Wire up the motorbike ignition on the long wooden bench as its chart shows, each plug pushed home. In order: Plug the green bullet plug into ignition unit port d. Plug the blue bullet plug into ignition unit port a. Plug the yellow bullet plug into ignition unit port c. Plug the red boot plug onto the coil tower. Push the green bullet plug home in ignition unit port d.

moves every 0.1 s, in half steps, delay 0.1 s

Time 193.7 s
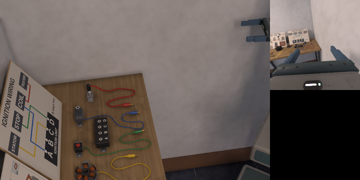C542 R598714565400507504504504600110e649632522

hold
B502500503
B506500512
B512500524
B518501537
B524501548
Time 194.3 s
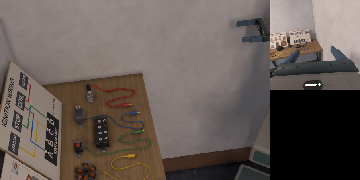C542 R592714564400507499500504600110e645632523

R496500498 B529502557
B533502564
B537502570
B539503574
B541503579
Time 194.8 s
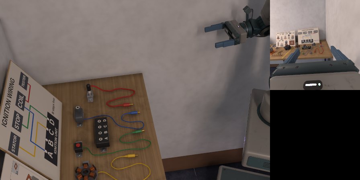C542 R559714554403507477477504597110e622632527

B541503580
B541503578
B539503576
B537503571
B534502564
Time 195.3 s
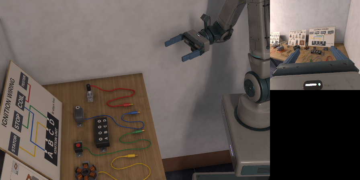C542 R521714532414507449449504586110e590632524

B530502556
B525502548
B520501538
R502500501 B514501525
B508501514
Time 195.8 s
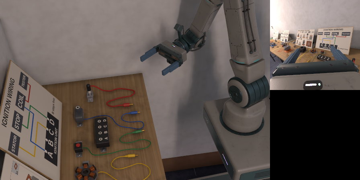C542 R502714513425507435435504576110e569632517

R503500504
hold
hold
hold
hold
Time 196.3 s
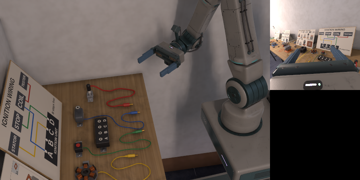C542 R500714512426507433433504575110e566632516

R496512485516488499500 B500500500
R491526472531476499490
R489530466545466499500
R490530471551460500490
R490528473556456504500
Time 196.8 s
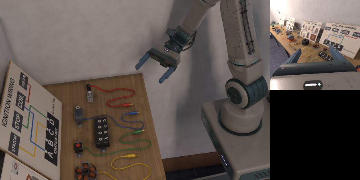C542 R499719506439525424421487559089e565632514

R490530475556456509490
R488530479555456510500
R484530482554456512490
R478528485553456514500
R473524492552454516489
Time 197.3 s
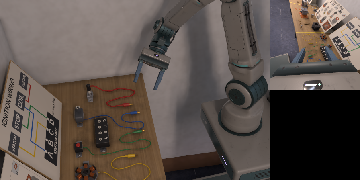C542 R495728500467559427409460509069e564630506

R469518494551454520500
R466510497550454521490
R464504496549454523500
R463498498548454525490
R464496496547454527500
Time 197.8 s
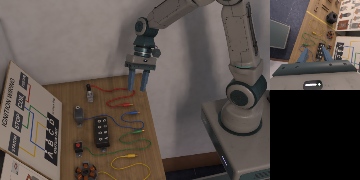C542 R486731499480584449427453451038e562629501

R467492495545452526489
R467490495544452528500
R467488495544452530496
R469486492544452530500
R469486490543454531500
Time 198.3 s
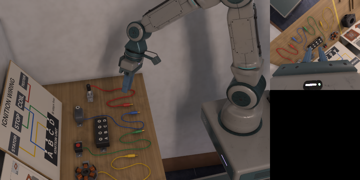C542 R477729498473593476470469410024e565628495

R469486490541456530500
R469484490537458529500
R469484490526466524500
R471484491518476518500
R480490495511488510500
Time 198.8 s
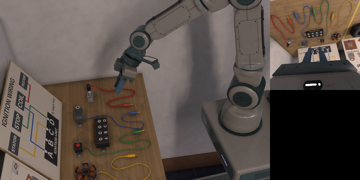C542 R469725495456589492510497401024e570627490

hold
hold
hold
hold
R505524494496498485500
R509550486493492468500
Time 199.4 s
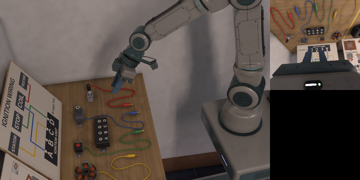C542 R468724494454589493514500401024e570627490

R512566484492488452500
R517568484493488441500
R524568487498490435500e388544535
R527568490505490434500
R529566496511490434500
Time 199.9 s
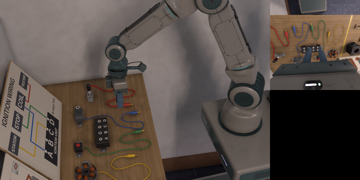C542 R472741491503599487519487403024e547634498

R530564497517490437500
R529564498523492438500
R526564501526492440500
R513566500527492448500
R503568499524494458500
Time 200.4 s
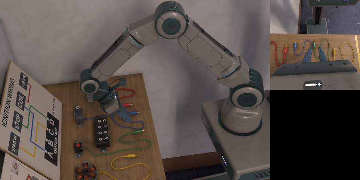C542 R479758490557582507521494402024e518654496

R498562499516496476500
R496554498
R497530501
hold
R498500499
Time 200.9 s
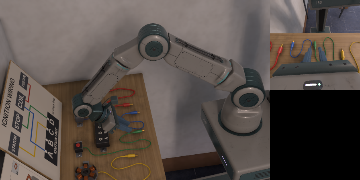C542 R479771490568572516523500403024e504671491

hold
hold
R508506502500500500493
R516512503
R520516505
R522520504500502500500
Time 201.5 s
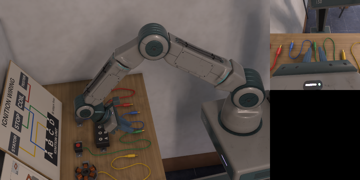C542 R481773490568572516523500403024e504670491

R524522505
R522520506
R516518503
R513516502
R508514502
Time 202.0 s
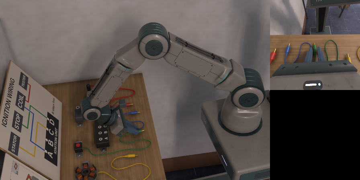C542 R486778492568572515522500403017e504670492

R504510502
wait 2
R500500500
R502498501
hold
R500498500
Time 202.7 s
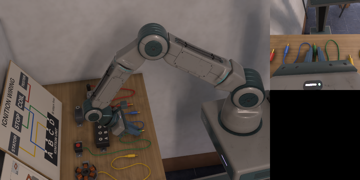C542 R487780492568572515522500403017e504671492

R498498499500500500483
hold
hold
hold
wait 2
R497474501500500504500
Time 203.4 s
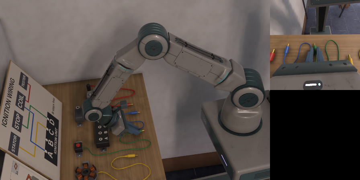C542 R487779492568572515522500403011e504671492

R493448501500500513500
R486442502501502527500
R480452506501502540500
R473464510502502547500
R473470510501504549500
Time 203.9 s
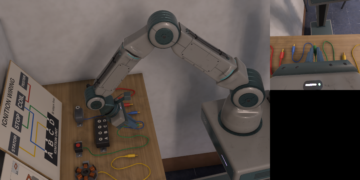C542 R484769492554583515521504402011e514658492

R471478510499504548500
R467482513498504550500e562452509
R466486515497504549500
R466488515497504549500
R466488515497506549500
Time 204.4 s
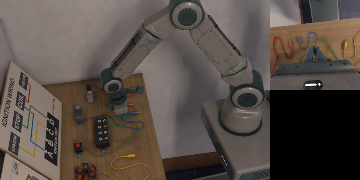C542 R476763496512598513514511402011e530643493

R467488513495506548500
R466488515495504548500
R466490515494504550500
R465490512492504549500
R465490512490504549500
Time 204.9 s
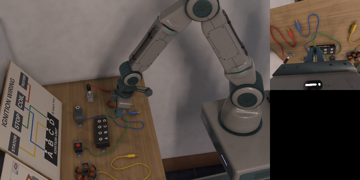C542 R467761499468594509504510401011e541637493

R460492514490502549500
R456496513491502547500
R448506511492502540500
R444516507493502530500
R450520503496500518500
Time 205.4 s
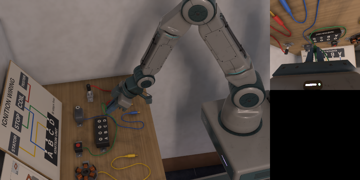C542 R456760502433574502499502400011e536639490

R465520499
R483512499
hold
hold
hold
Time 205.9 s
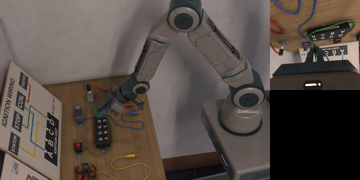C542 R448764503427569501499500400011e528644491

hold
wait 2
R504508497500502500500
R506518496
R504518497
R500514500
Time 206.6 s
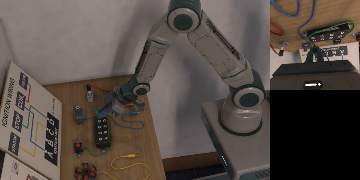C542 R449765502427569501498500400011e527645490

R497508501
R497506501
R497504501
R498504499
R500506500
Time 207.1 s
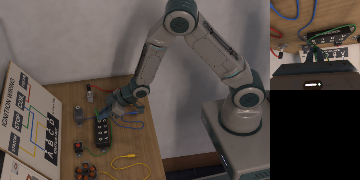C542 R448768502427569501498500400011e525647490

R503508499
hold
hold
hold
R500510500
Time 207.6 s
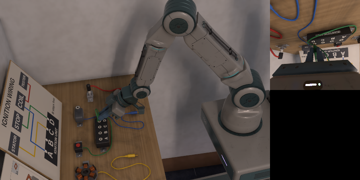C542 R448768502427568502498500400011e524647490

R500516500
R500520500
R500522500
R500522500
R501520498
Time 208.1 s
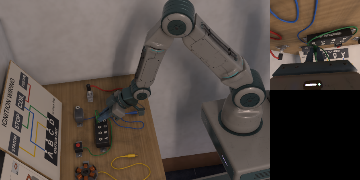C542 R448770502426567501498500400011e522649490

hold
hold
R503510499
R503502499
R503500499
hold
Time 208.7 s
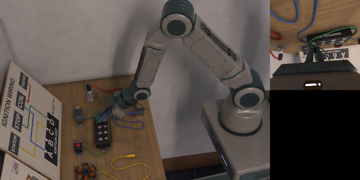C542 R448770502426568502498500400011e523649490

hold
hold
R500504500
R500510500
R500516500
R500520500
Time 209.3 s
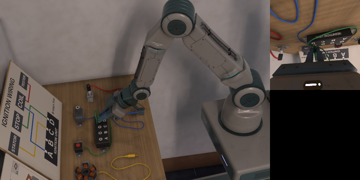C542 R448770502426568502498500400011e523649490

hold
R501520498
hold
R501508498
R503500499
R502498501
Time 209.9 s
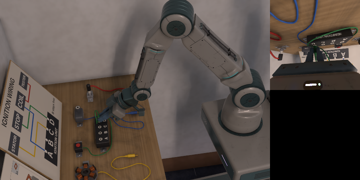C542 R448770502426567502498500400011e522649490

hold
R500498500
hold
hold
R501502498
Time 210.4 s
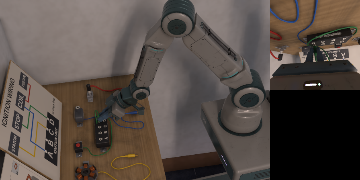C542 R448770502427569502498500400011e523648490

R501504498
R500512500
R500520500
R500524500
hold
hold
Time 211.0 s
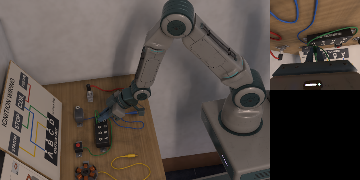C542 R448770502426567502498500400011e522649490

hold
R501506498
R503496499
R501494498
hold
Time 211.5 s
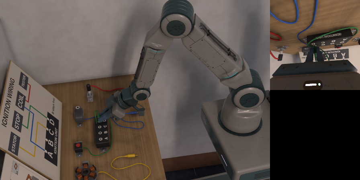C542 R448770502427568502498500400011e523649490

hold
R500500500
hold
hold
hold
R500500500500500500510
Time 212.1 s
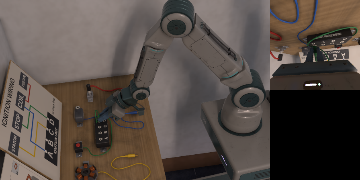C542 R448770502427569502498500400011e523649490

R500500500500500500507
hold
hold
hold
hold
R522480500500500496500
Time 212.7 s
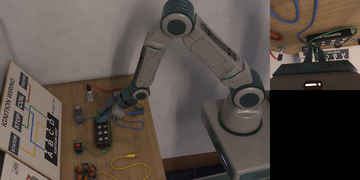C542 R448770502427569502498500400018e523649490

R539462501500500491500
R547458504501500474500
R541472506503498457500
R532480511505498447500
R527484517506498445503
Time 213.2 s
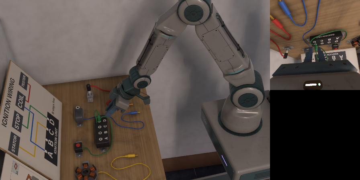C542 R458763503445583502499502400018e535640493

R525486521506498445500
R525488521504498444500
R525492518502498445500
R525496518500498445503
R525498518500498445500
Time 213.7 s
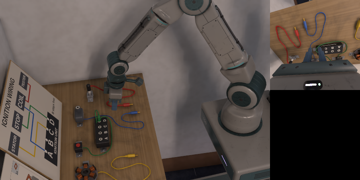C542 R465759508491599506503506400024e537642509

R525498518500498445500
R526502519500496445500
R526504524500496445500
R525510523500498445500
R524516520499498446500
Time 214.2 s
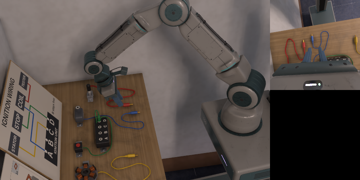C542 R471759514540591506508504400024e522654513

R518530518499498451500
R513540515501500456500
R503546508499500473500
R496544503
R499526502501500498500
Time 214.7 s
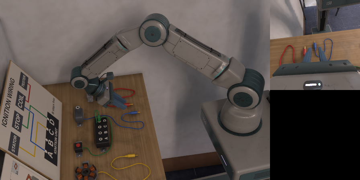C542 R474768518569572506509499400024e506675515

R500510500
hold
hold
hold
R507506499
R515512501500498500500
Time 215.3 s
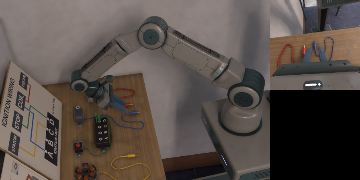C542 R474771518570572506509500400024e505678515

R523516502
R525520503499498502500
R523522502
R521520501
R520518500
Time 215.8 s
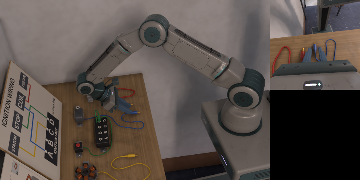C542 R479775518569572507510500401024e506676516

R513516500
R509512500
R504510502
R502506501
hold
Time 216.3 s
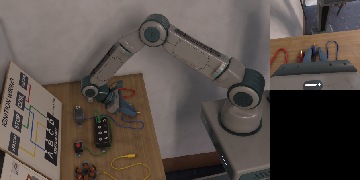C542 R482779518569572507510500401024e506676517

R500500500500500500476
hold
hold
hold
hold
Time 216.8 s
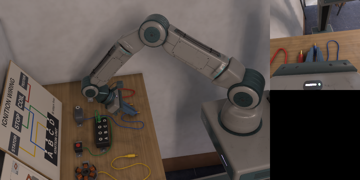C542 R482779518569572507510500401011e506677517

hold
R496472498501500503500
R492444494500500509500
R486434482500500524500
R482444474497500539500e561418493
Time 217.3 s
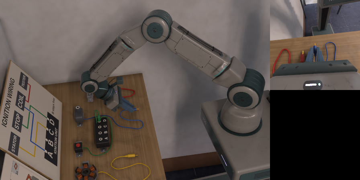C542 R481772517565576507510500401011e508672516

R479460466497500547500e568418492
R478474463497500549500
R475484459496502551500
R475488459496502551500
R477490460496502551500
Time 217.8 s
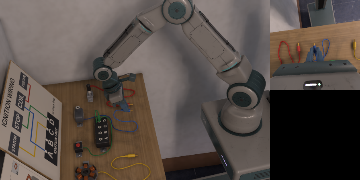C542 R475764508527596504509502400010e525652513

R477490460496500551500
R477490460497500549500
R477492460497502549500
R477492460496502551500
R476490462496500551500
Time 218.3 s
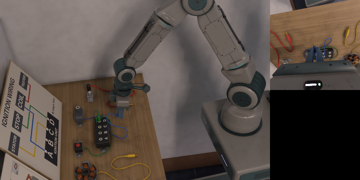C542 R469762497481598501507502400010e538640506

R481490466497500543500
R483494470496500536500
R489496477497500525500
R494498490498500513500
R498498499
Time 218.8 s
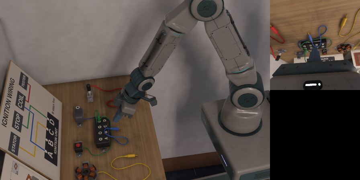C542 R465760489451587498507501400000e543636491

R499500502
hold
R497502501501498498524
R493508506502496490500
R490514511507494481500
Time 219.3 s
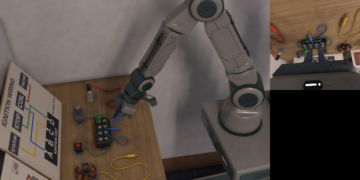C542 R465760489451587498507502400024e543636490

R490512511509488471500
R495508506510484465500
R495506506510484460500
R496506503510482460500
R496506503508482460500
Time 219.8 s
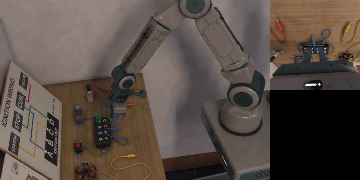C542 R463763492479598502521506402024e536641503

R497506505505482461500
R496506505505484462500
R496508503504486469500
R496508503503490475500
R497506505501492483500
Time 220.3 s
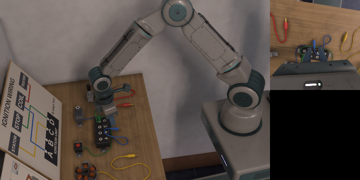C542 R462765493511599506537502407024e523651508

R498502504
hold
hold
hold
hold
hold
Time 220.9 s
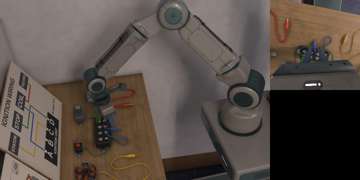C542 R462765493516598507539500408024e520655508

R502510501501502498500
R504520502502502496500
R505528503503502495500
R507530503503504495500
R506532505
R506530505
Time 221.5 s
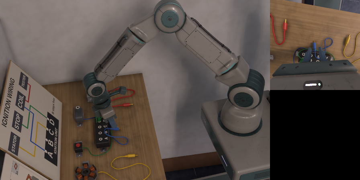C542 R463770494520598508537500407024e517658508

R505524503
R505520503
R504516502
R504512502
R502506501
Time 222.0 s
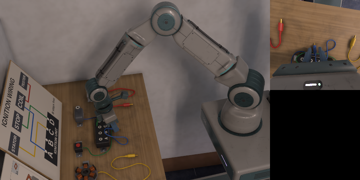C542 R464777495520598508537500407024e515660508

hold
hold
R500500500500500500476
hold
hold
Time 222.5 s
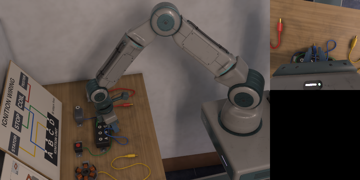C542 R464777495520598508537500407011e515660508

hold
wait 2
R498476499499502506500
R495454497499506515500
R494448495498508528500
R493458492497510539500
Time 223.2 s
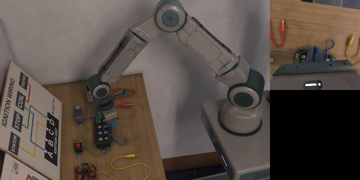C542 R463771494512599507534503406011e518656508

R493464488495512544500
R492466483494512546500
R492472479493512548500
R492478474492512545500
R496484476492510536500
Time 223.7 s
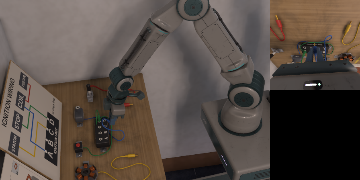C542 R461763490472596503521509403011e534642501

R496490480494506526500
R497494483494506522500
R495496482494506522500
R495496482493506523500
R492496480492504525500
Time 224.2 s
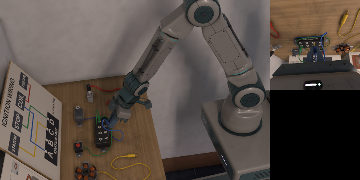C542 R460761485450587499513507401011e539637486

R489496481492506525500
R484500483492506527500
R473510483493506530500
R466518484494506526500
R466522488497504516500
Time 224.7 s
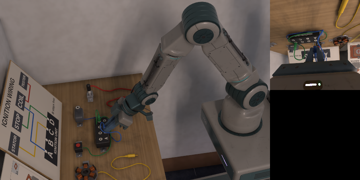C542 R456762480431572496507501400011e536641468

R474518494
hold
R497502501
hold
hold
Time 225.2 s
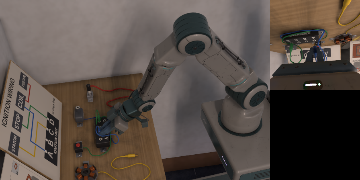C542 R451765478427569496505500400011e530646464

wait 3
R502508501
R502514501498498499500
R502514501
R499510502500500500500
R497508501
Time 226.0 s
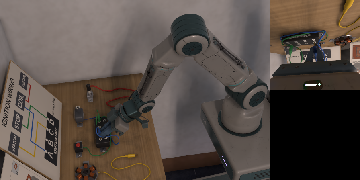C542 R452767479428569495506500400011e529647464

R496506498
R498506499
R500506500
R500506500
R502506501
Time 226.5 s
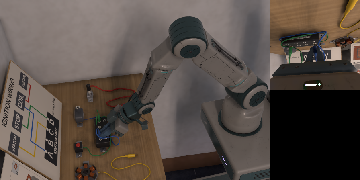C542 R451768479427569496506500400011e527649463

R502506501
hold
hold
R502510501
R500516500
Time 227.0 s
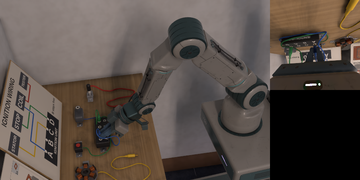C542 R451769479427568496506500400011e527649463

R500520500
R500522500
R500524500
hold
hold
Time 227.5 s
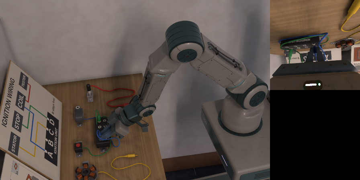C542 R451771479426567496506500400011e525651462

hold
R500506500
R500498500
R500496500
hold
hold
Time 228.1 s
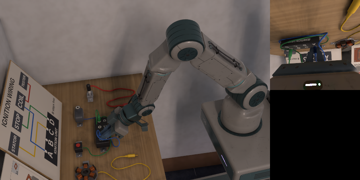C542 R451771479428569496506500400011e525651462

R500500500
hold
hold
hold
R500500500500500500510
R500500500500500500507
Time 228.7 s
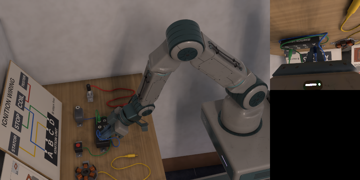C542 R451771479428569496506500400011e525651462

hold
hold
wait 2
R520480500499500497500
R540462499500500491500
R545460495501500474500
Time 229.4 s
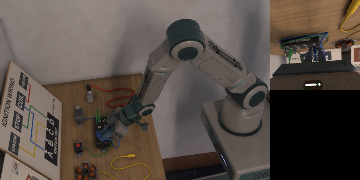C542 R452770478428570496506500400018e527649463

R536472489503498457500
R522482491504500458500
R515486496505500467500
R512490494503500470500
R510490494503500470503
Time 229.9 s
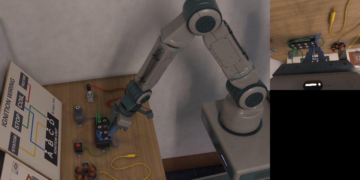C542 R461763477451587498506501400018e539638479

R513490486503500461500
R517492477503498451503
R518494475502498445500
R517496473502500445500
R520496472502500445500
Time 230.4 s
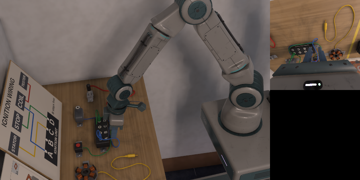C542 R465760473487599501507502400022e533642495

R520498472502498445500
R521502475503498446500
R520506476503500446503
R518510475504500444500
R516518476503498446500
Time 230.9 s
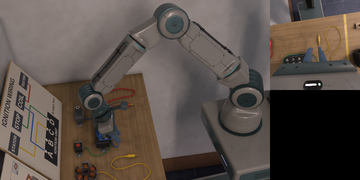C542 R470759466535593504509501400022e516656494

R512530479502498450500
R507540486503500457500
R499546493503500475500
R495544496
R498524499
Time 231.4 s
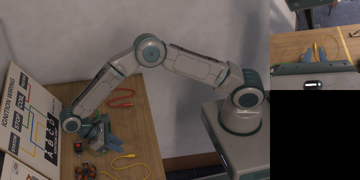C542 R472767462569572506509500400025e499678489

R500508500500500500500
hold
hold
hold
R508506502500502500500e501500512
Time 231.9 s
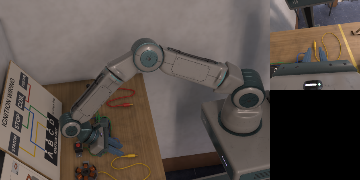C542 R472771461569572507510500400025e498681488

R514512502
R521518503500504500500
R523520502
R525520503
R523518502500502500500
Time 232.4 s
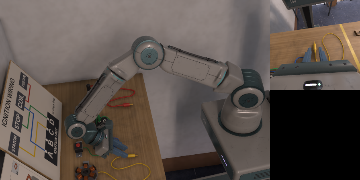C542 R476775462570572505507500400025e499680490

R517518501
R513516502
R509514500
R504510500
R502506501
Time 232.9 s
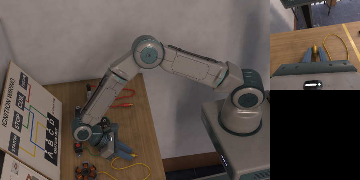C542 R480779462570572505506500400025e499680491

R500502500
hold
R500500500499500502475
R500500500
hold
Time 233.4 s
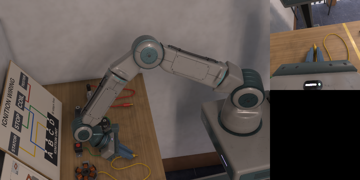C542 R480780462569572504506500400011e499680491

hold
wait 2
R496472500501500503500
R492446503500500509500
R488438512500500524500
R483446523501500540500
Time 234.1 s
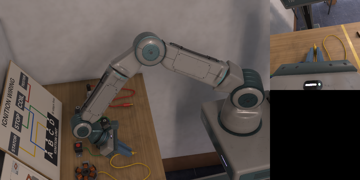C542 R479774462567574505507500400011e501675492

R478460527502502547500
R479472530501502549500
R477484534501502549500
R477488535501502549500e566438514
R477490535500502551500
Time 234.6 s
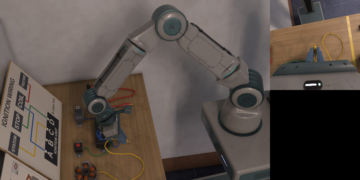C542 R474765470531595505505503400011e518653495

R477490535500502551500
R478490538500502551500
R476492537499502548500
R476492537499502548500
R477490535499502548500
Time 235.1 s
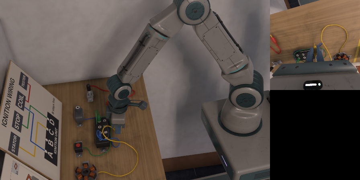C542 R468762479486599504501504400011e534641495

R483490527498500541500
R486494520498500532500
R488498516499500526500
R488496516499500526500
R482494525498502532500
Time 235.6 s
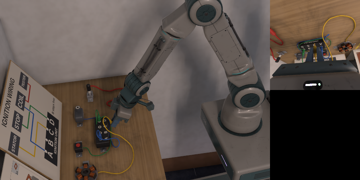C542 R463761486454589502499502400011e541637485

R473492534499502539500
R458500538500502538500
R447512537501502531500
R449522524500502518500
R461522508501500507500
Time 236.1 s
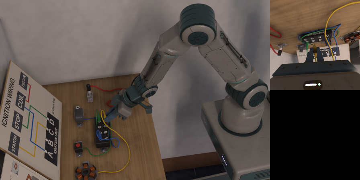C542 R455761494429571501498500400011e533644468

R479514499
R492506498
hold
hold
hold
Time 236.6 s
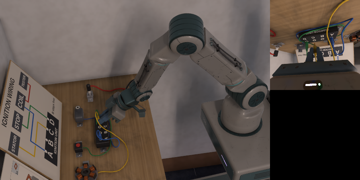C542 R449765494427569501498500400011e527648467

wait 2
R502508501
R504514502
R502516501499500502500
R500510500
R498508499
R496506500
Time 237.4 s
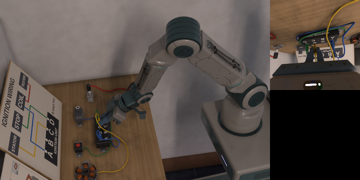C542 R449767495427568501498500400011e524650466

R496506500
R498504499
R502506501
R503506499
R504506500
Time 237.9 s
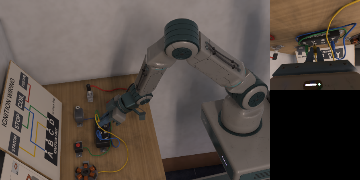C542 R449769494427568501498500400011e523652465

hold
hold
R502510501
R500516500
R500520500
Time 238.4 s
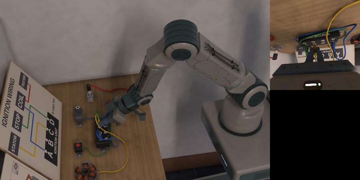C542 R449769494426567501498500400011e523652465

R500522500
R500522500
R500518500
hold
hold
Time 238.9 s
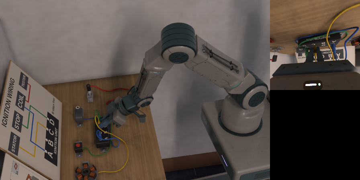C542 R449771494425567501498499400011e521654464

R502506501
R502498501
R502496501
hold
hold
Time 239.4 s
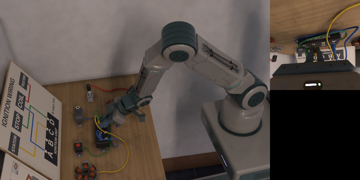C542 R449771494427568501498500400011e521653465

R500500500
hold
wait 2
R502500501500500500510
R502500501500500500507
hold
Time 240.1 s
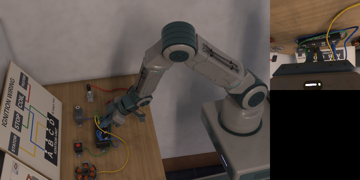C542 R449771494427568501498500400015e521653465

hold
hold
hold
Re503496508
Re503490530
Re504486548
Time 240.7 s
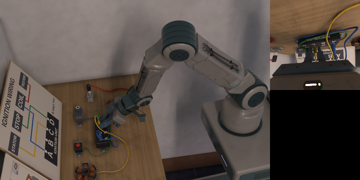C542 R449771494427568501498500400018e522653466

Re504484553
Re504486553
Re503490550
Re503492550
R506494501e512488545
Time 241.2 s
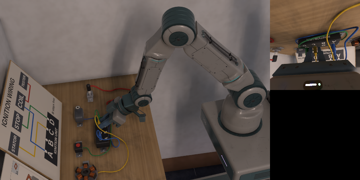C542 R449771494427568501498500400018e522650479

R525474503501500498500e532472531
R542458509500500491500e557456520
R548458520500500471500
R539468534502498454500
R525480541503498451500
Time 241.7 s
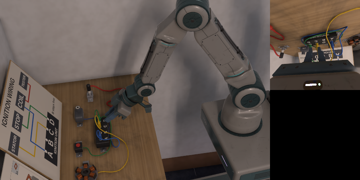C542 R457763497436577502498501400018e533641487

R518488542506500450503
R512492539505500447500e503510579
R510492540502498445504e484522566
R511494538500498445500e466532548
R512496539501498443503
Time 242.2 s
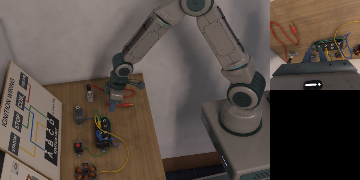C542 R461760508479598504501505400025e538641506

R512498539501496443500
R512500539501496443500
R512502539501498443500
R512504539501498443500
R513506542501498443500
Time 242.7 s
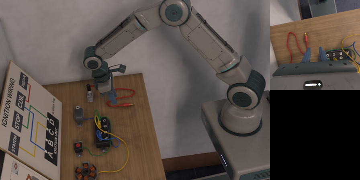C542 R464759519530595505506503400028e523654513

R513510542500498445500
R510526545500498449500
R506542543500498458500
R502550529501500474500
R498548513
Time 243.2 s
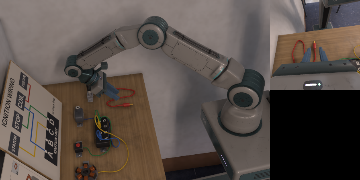C542 R466766530568573505508499400028e505679517

R496530503
hold
R500502500500498500500
hold
hold
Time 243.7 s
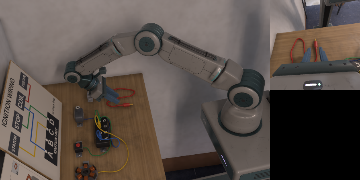C542 R466771531569572506508500400028e502686517

hold
R507506499
R516512499
R522516500
R524518500500502500500
R522520500
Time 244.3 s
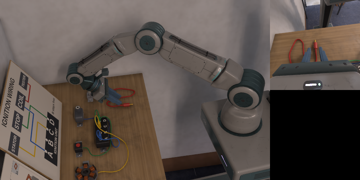C542 R469773530569572506509500400028e502685518

R522518500
R518518500
R513516500e505500509
R509514500e503502508
R504510500e502502505
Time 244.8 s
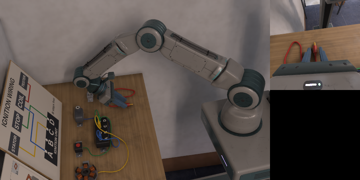C542 R474778530569572505508500400028e504684519

hold
hold
R500500500502500501472
hold
hold
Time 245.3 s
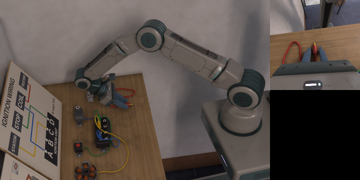C542 R474779530569572505508500400017e504684520

hold
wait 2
R496472500499500502500
R492444498499500506500
R482430496500500524500
R473434492499500539500
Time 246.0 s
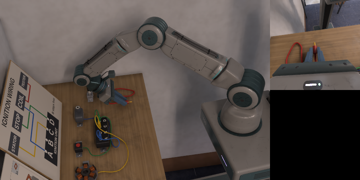C542 R473774530567574505508500400015e505680519

R467444491497500547500
R465458490497500549500
R463468489496502551500
R461470488498502552500
R460472490498500550500
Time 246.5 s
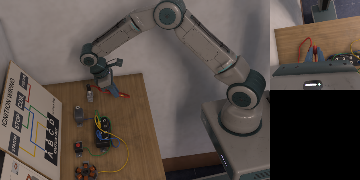C542 R465761527532595503507501400015e521658518

R458472487498500550500
R457476488496500551500
R457478488496500551500e551468504
R455482488496500551500e541474506
R454486485498500552500e533480505
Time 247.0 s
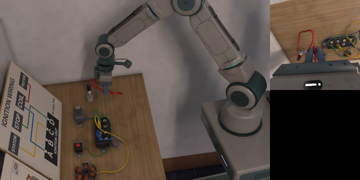C542 R454754524486599501506502400015e535647517

R452492484498500552500
R451496486496502551500
R444498487496500551500
R439502484497500549500
R431510483497500539500
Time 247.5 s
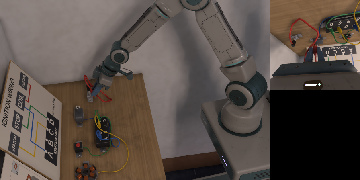C542 R441752520443582498505501400015e539644520

R428518484499500526500
R442522488
R461520493500500504500
R479510497
hold
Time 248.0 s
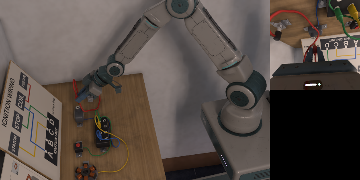C542 R425756517427568496505500400015e529652520

hold
hold
hold
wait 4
R502510505
R504518511
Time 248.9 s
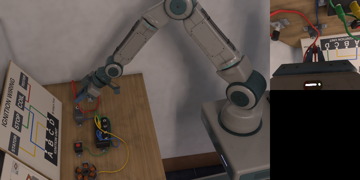C542 R424756516427568496505500400015e528653520

R502520510
R498514504
R498510499
R498510499
R499508502
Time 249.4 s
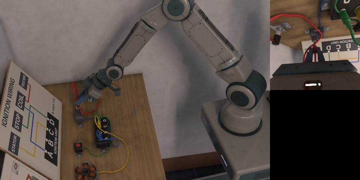C542 R424760518427568496505500400015e526655522

R497506501
R497504501
R498506499
R502506501
R502508501
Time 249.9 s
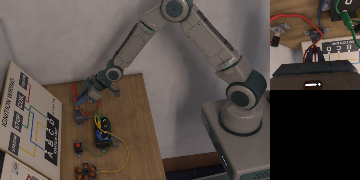C542 R424762518427568496505500400015e525656522

R502506501
hold
R502504501
hold
R502506501
R502512501
R500520500
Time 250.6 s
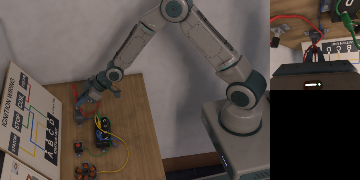C542 R424763518426568496505500400015e525656522

R500526500
R500524500
R500524500
R499522502
hold
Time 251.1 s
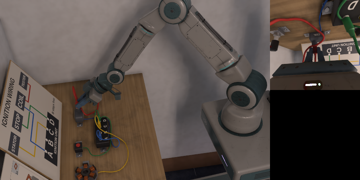C542 R424765518426567496505500400015e523658522

hold
R500506500
R500500500
R500498500
hold
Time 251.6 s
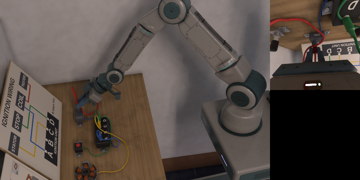C542 R424765518427568496505500400015e523658522

hold
R502498501500500500510
R502498501500500500507
hold
R500500500
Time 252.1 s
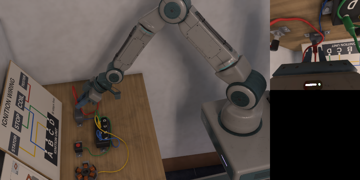C542 R424765518427568496505500400021e524657522

hold
hold
R521480501
R546458502
R568438506
R579432506500500500513
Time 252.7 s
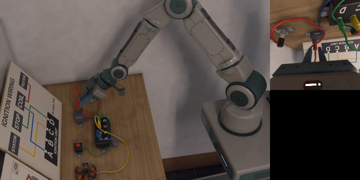C542 R431759518427568496505500400022e528653522

R580434509
R575438509500500500538
R561450507
R545464504
R523482502
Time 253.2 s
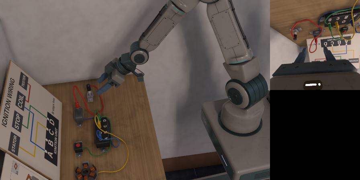C542 R450743520427568497505501400060e551639521

R508494502
hold
hold
R506516487
R513532473499498502486
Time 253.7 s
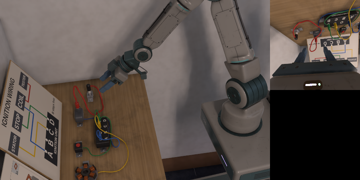C542 R452742521427568497505500400060e555638522

R517546459498498504500
R521554455500496504476
R522560453500496504500
R520560452499496506485
R508560460
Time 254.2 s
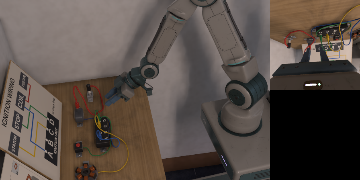C542 R457756509425565494508500400018e546640518

R495556469
R483544481
R480530491
R488516497
hold
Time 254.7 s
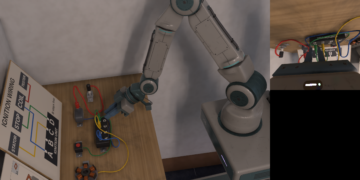C542 R454767503424564493509500400016e533648519

hold
hold
hold
R496504500
R492510498
R489514499
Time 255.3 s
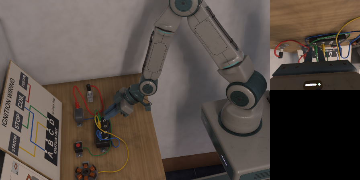C542 R454768503424564493509500400016e532649519

R489514499
R490514498
R493512497502498501500
R494508499
R496506500e496508509
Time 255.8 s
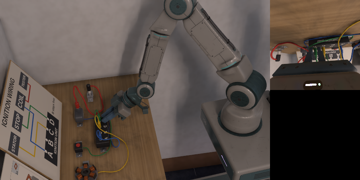C542 R451772503424564493510500400016e528653520

hold
R500502500
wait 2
R498502499
R492500498
R487500498
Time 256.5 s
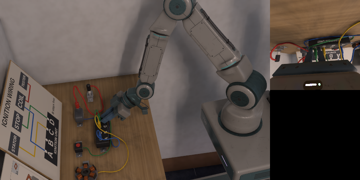C542 R451772503424564493510500400016e527654521

R486500498
R487500498
R487500498
R487500498
R487500498
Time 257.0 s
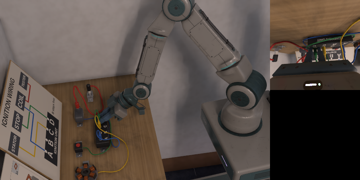C542 R447772502424564493509500400016e526654520

R487500498
R488500497
R492500498
R492500498
R492502498
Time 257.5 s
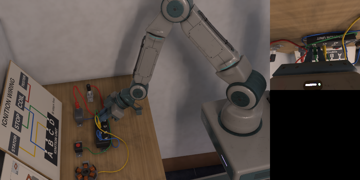C542 R445772502424564493510501400016e525655520

R492500498
R494500499
hold
hold
hold
R505498503
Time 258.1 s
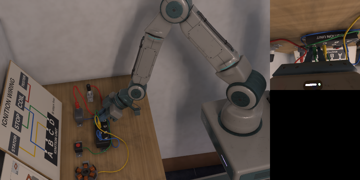C542 R443772501424564493510500400016e524655519

R510496502
R513492502
R513492502
R513492502
R511494501
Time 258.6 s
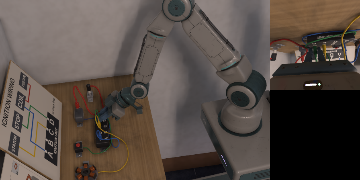C542 R446771502424564493509500400016e526654520

R509496500
R506498501
R504498502
hold
hold
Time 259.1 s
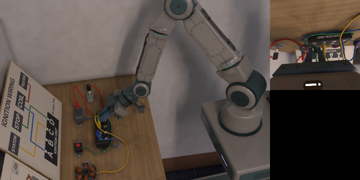C542 R448770502424564493510500400016e528652520

R500500500500500500484
hold
hold
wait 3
R500502500
R500506500
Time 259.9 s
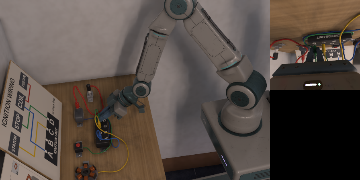C542 R448770502424564493510500400010e528652520

R500510500
R499516502
R499518502
hold
R500514500
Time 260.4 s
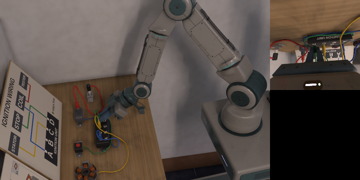C542 R448770502423563493510500400010e527654520

R500512500
R500506500
R500498500
R500496500
hold
R502496501
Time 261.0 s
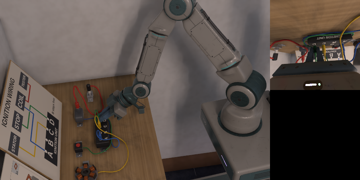C542 R448770502424564493510500400010e527653520

hold
hold
R502494501
hold
hold
R502492501499502502510
R502492501499502502508
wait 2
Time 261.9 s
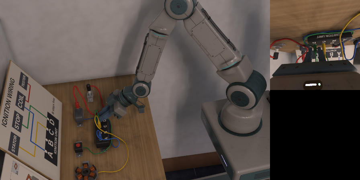C542 R448769502423564493509500400018e528652519

hold
R500502500
hold
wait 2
R523480502
R545458504
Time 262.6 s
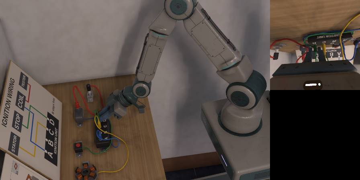C542 R448769502424564493509500400018e528652519

R559436506
R560426504500500500514
R553418505
R545418504500498500540
R533432505
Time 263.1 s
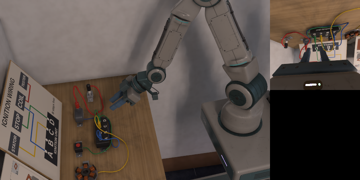C542 R463751504423564493509500400046e548638514

R522450504
R511474501
hold
hold
R499500502
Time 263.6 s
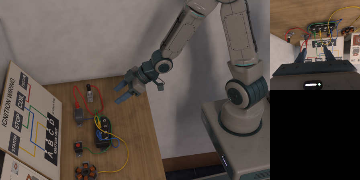C542 R467742504424564493509500400060e561632507

hold
hold
hold
hold
hold
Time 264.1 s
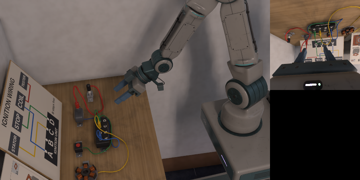C542 R467742504424564493509500400060e561632508

hold
hold
hold
hold
hold
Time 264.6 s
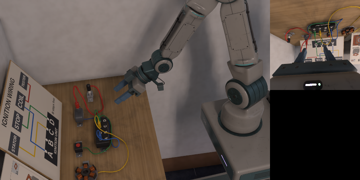C542 R467742504424564493509500400060e561632508

done
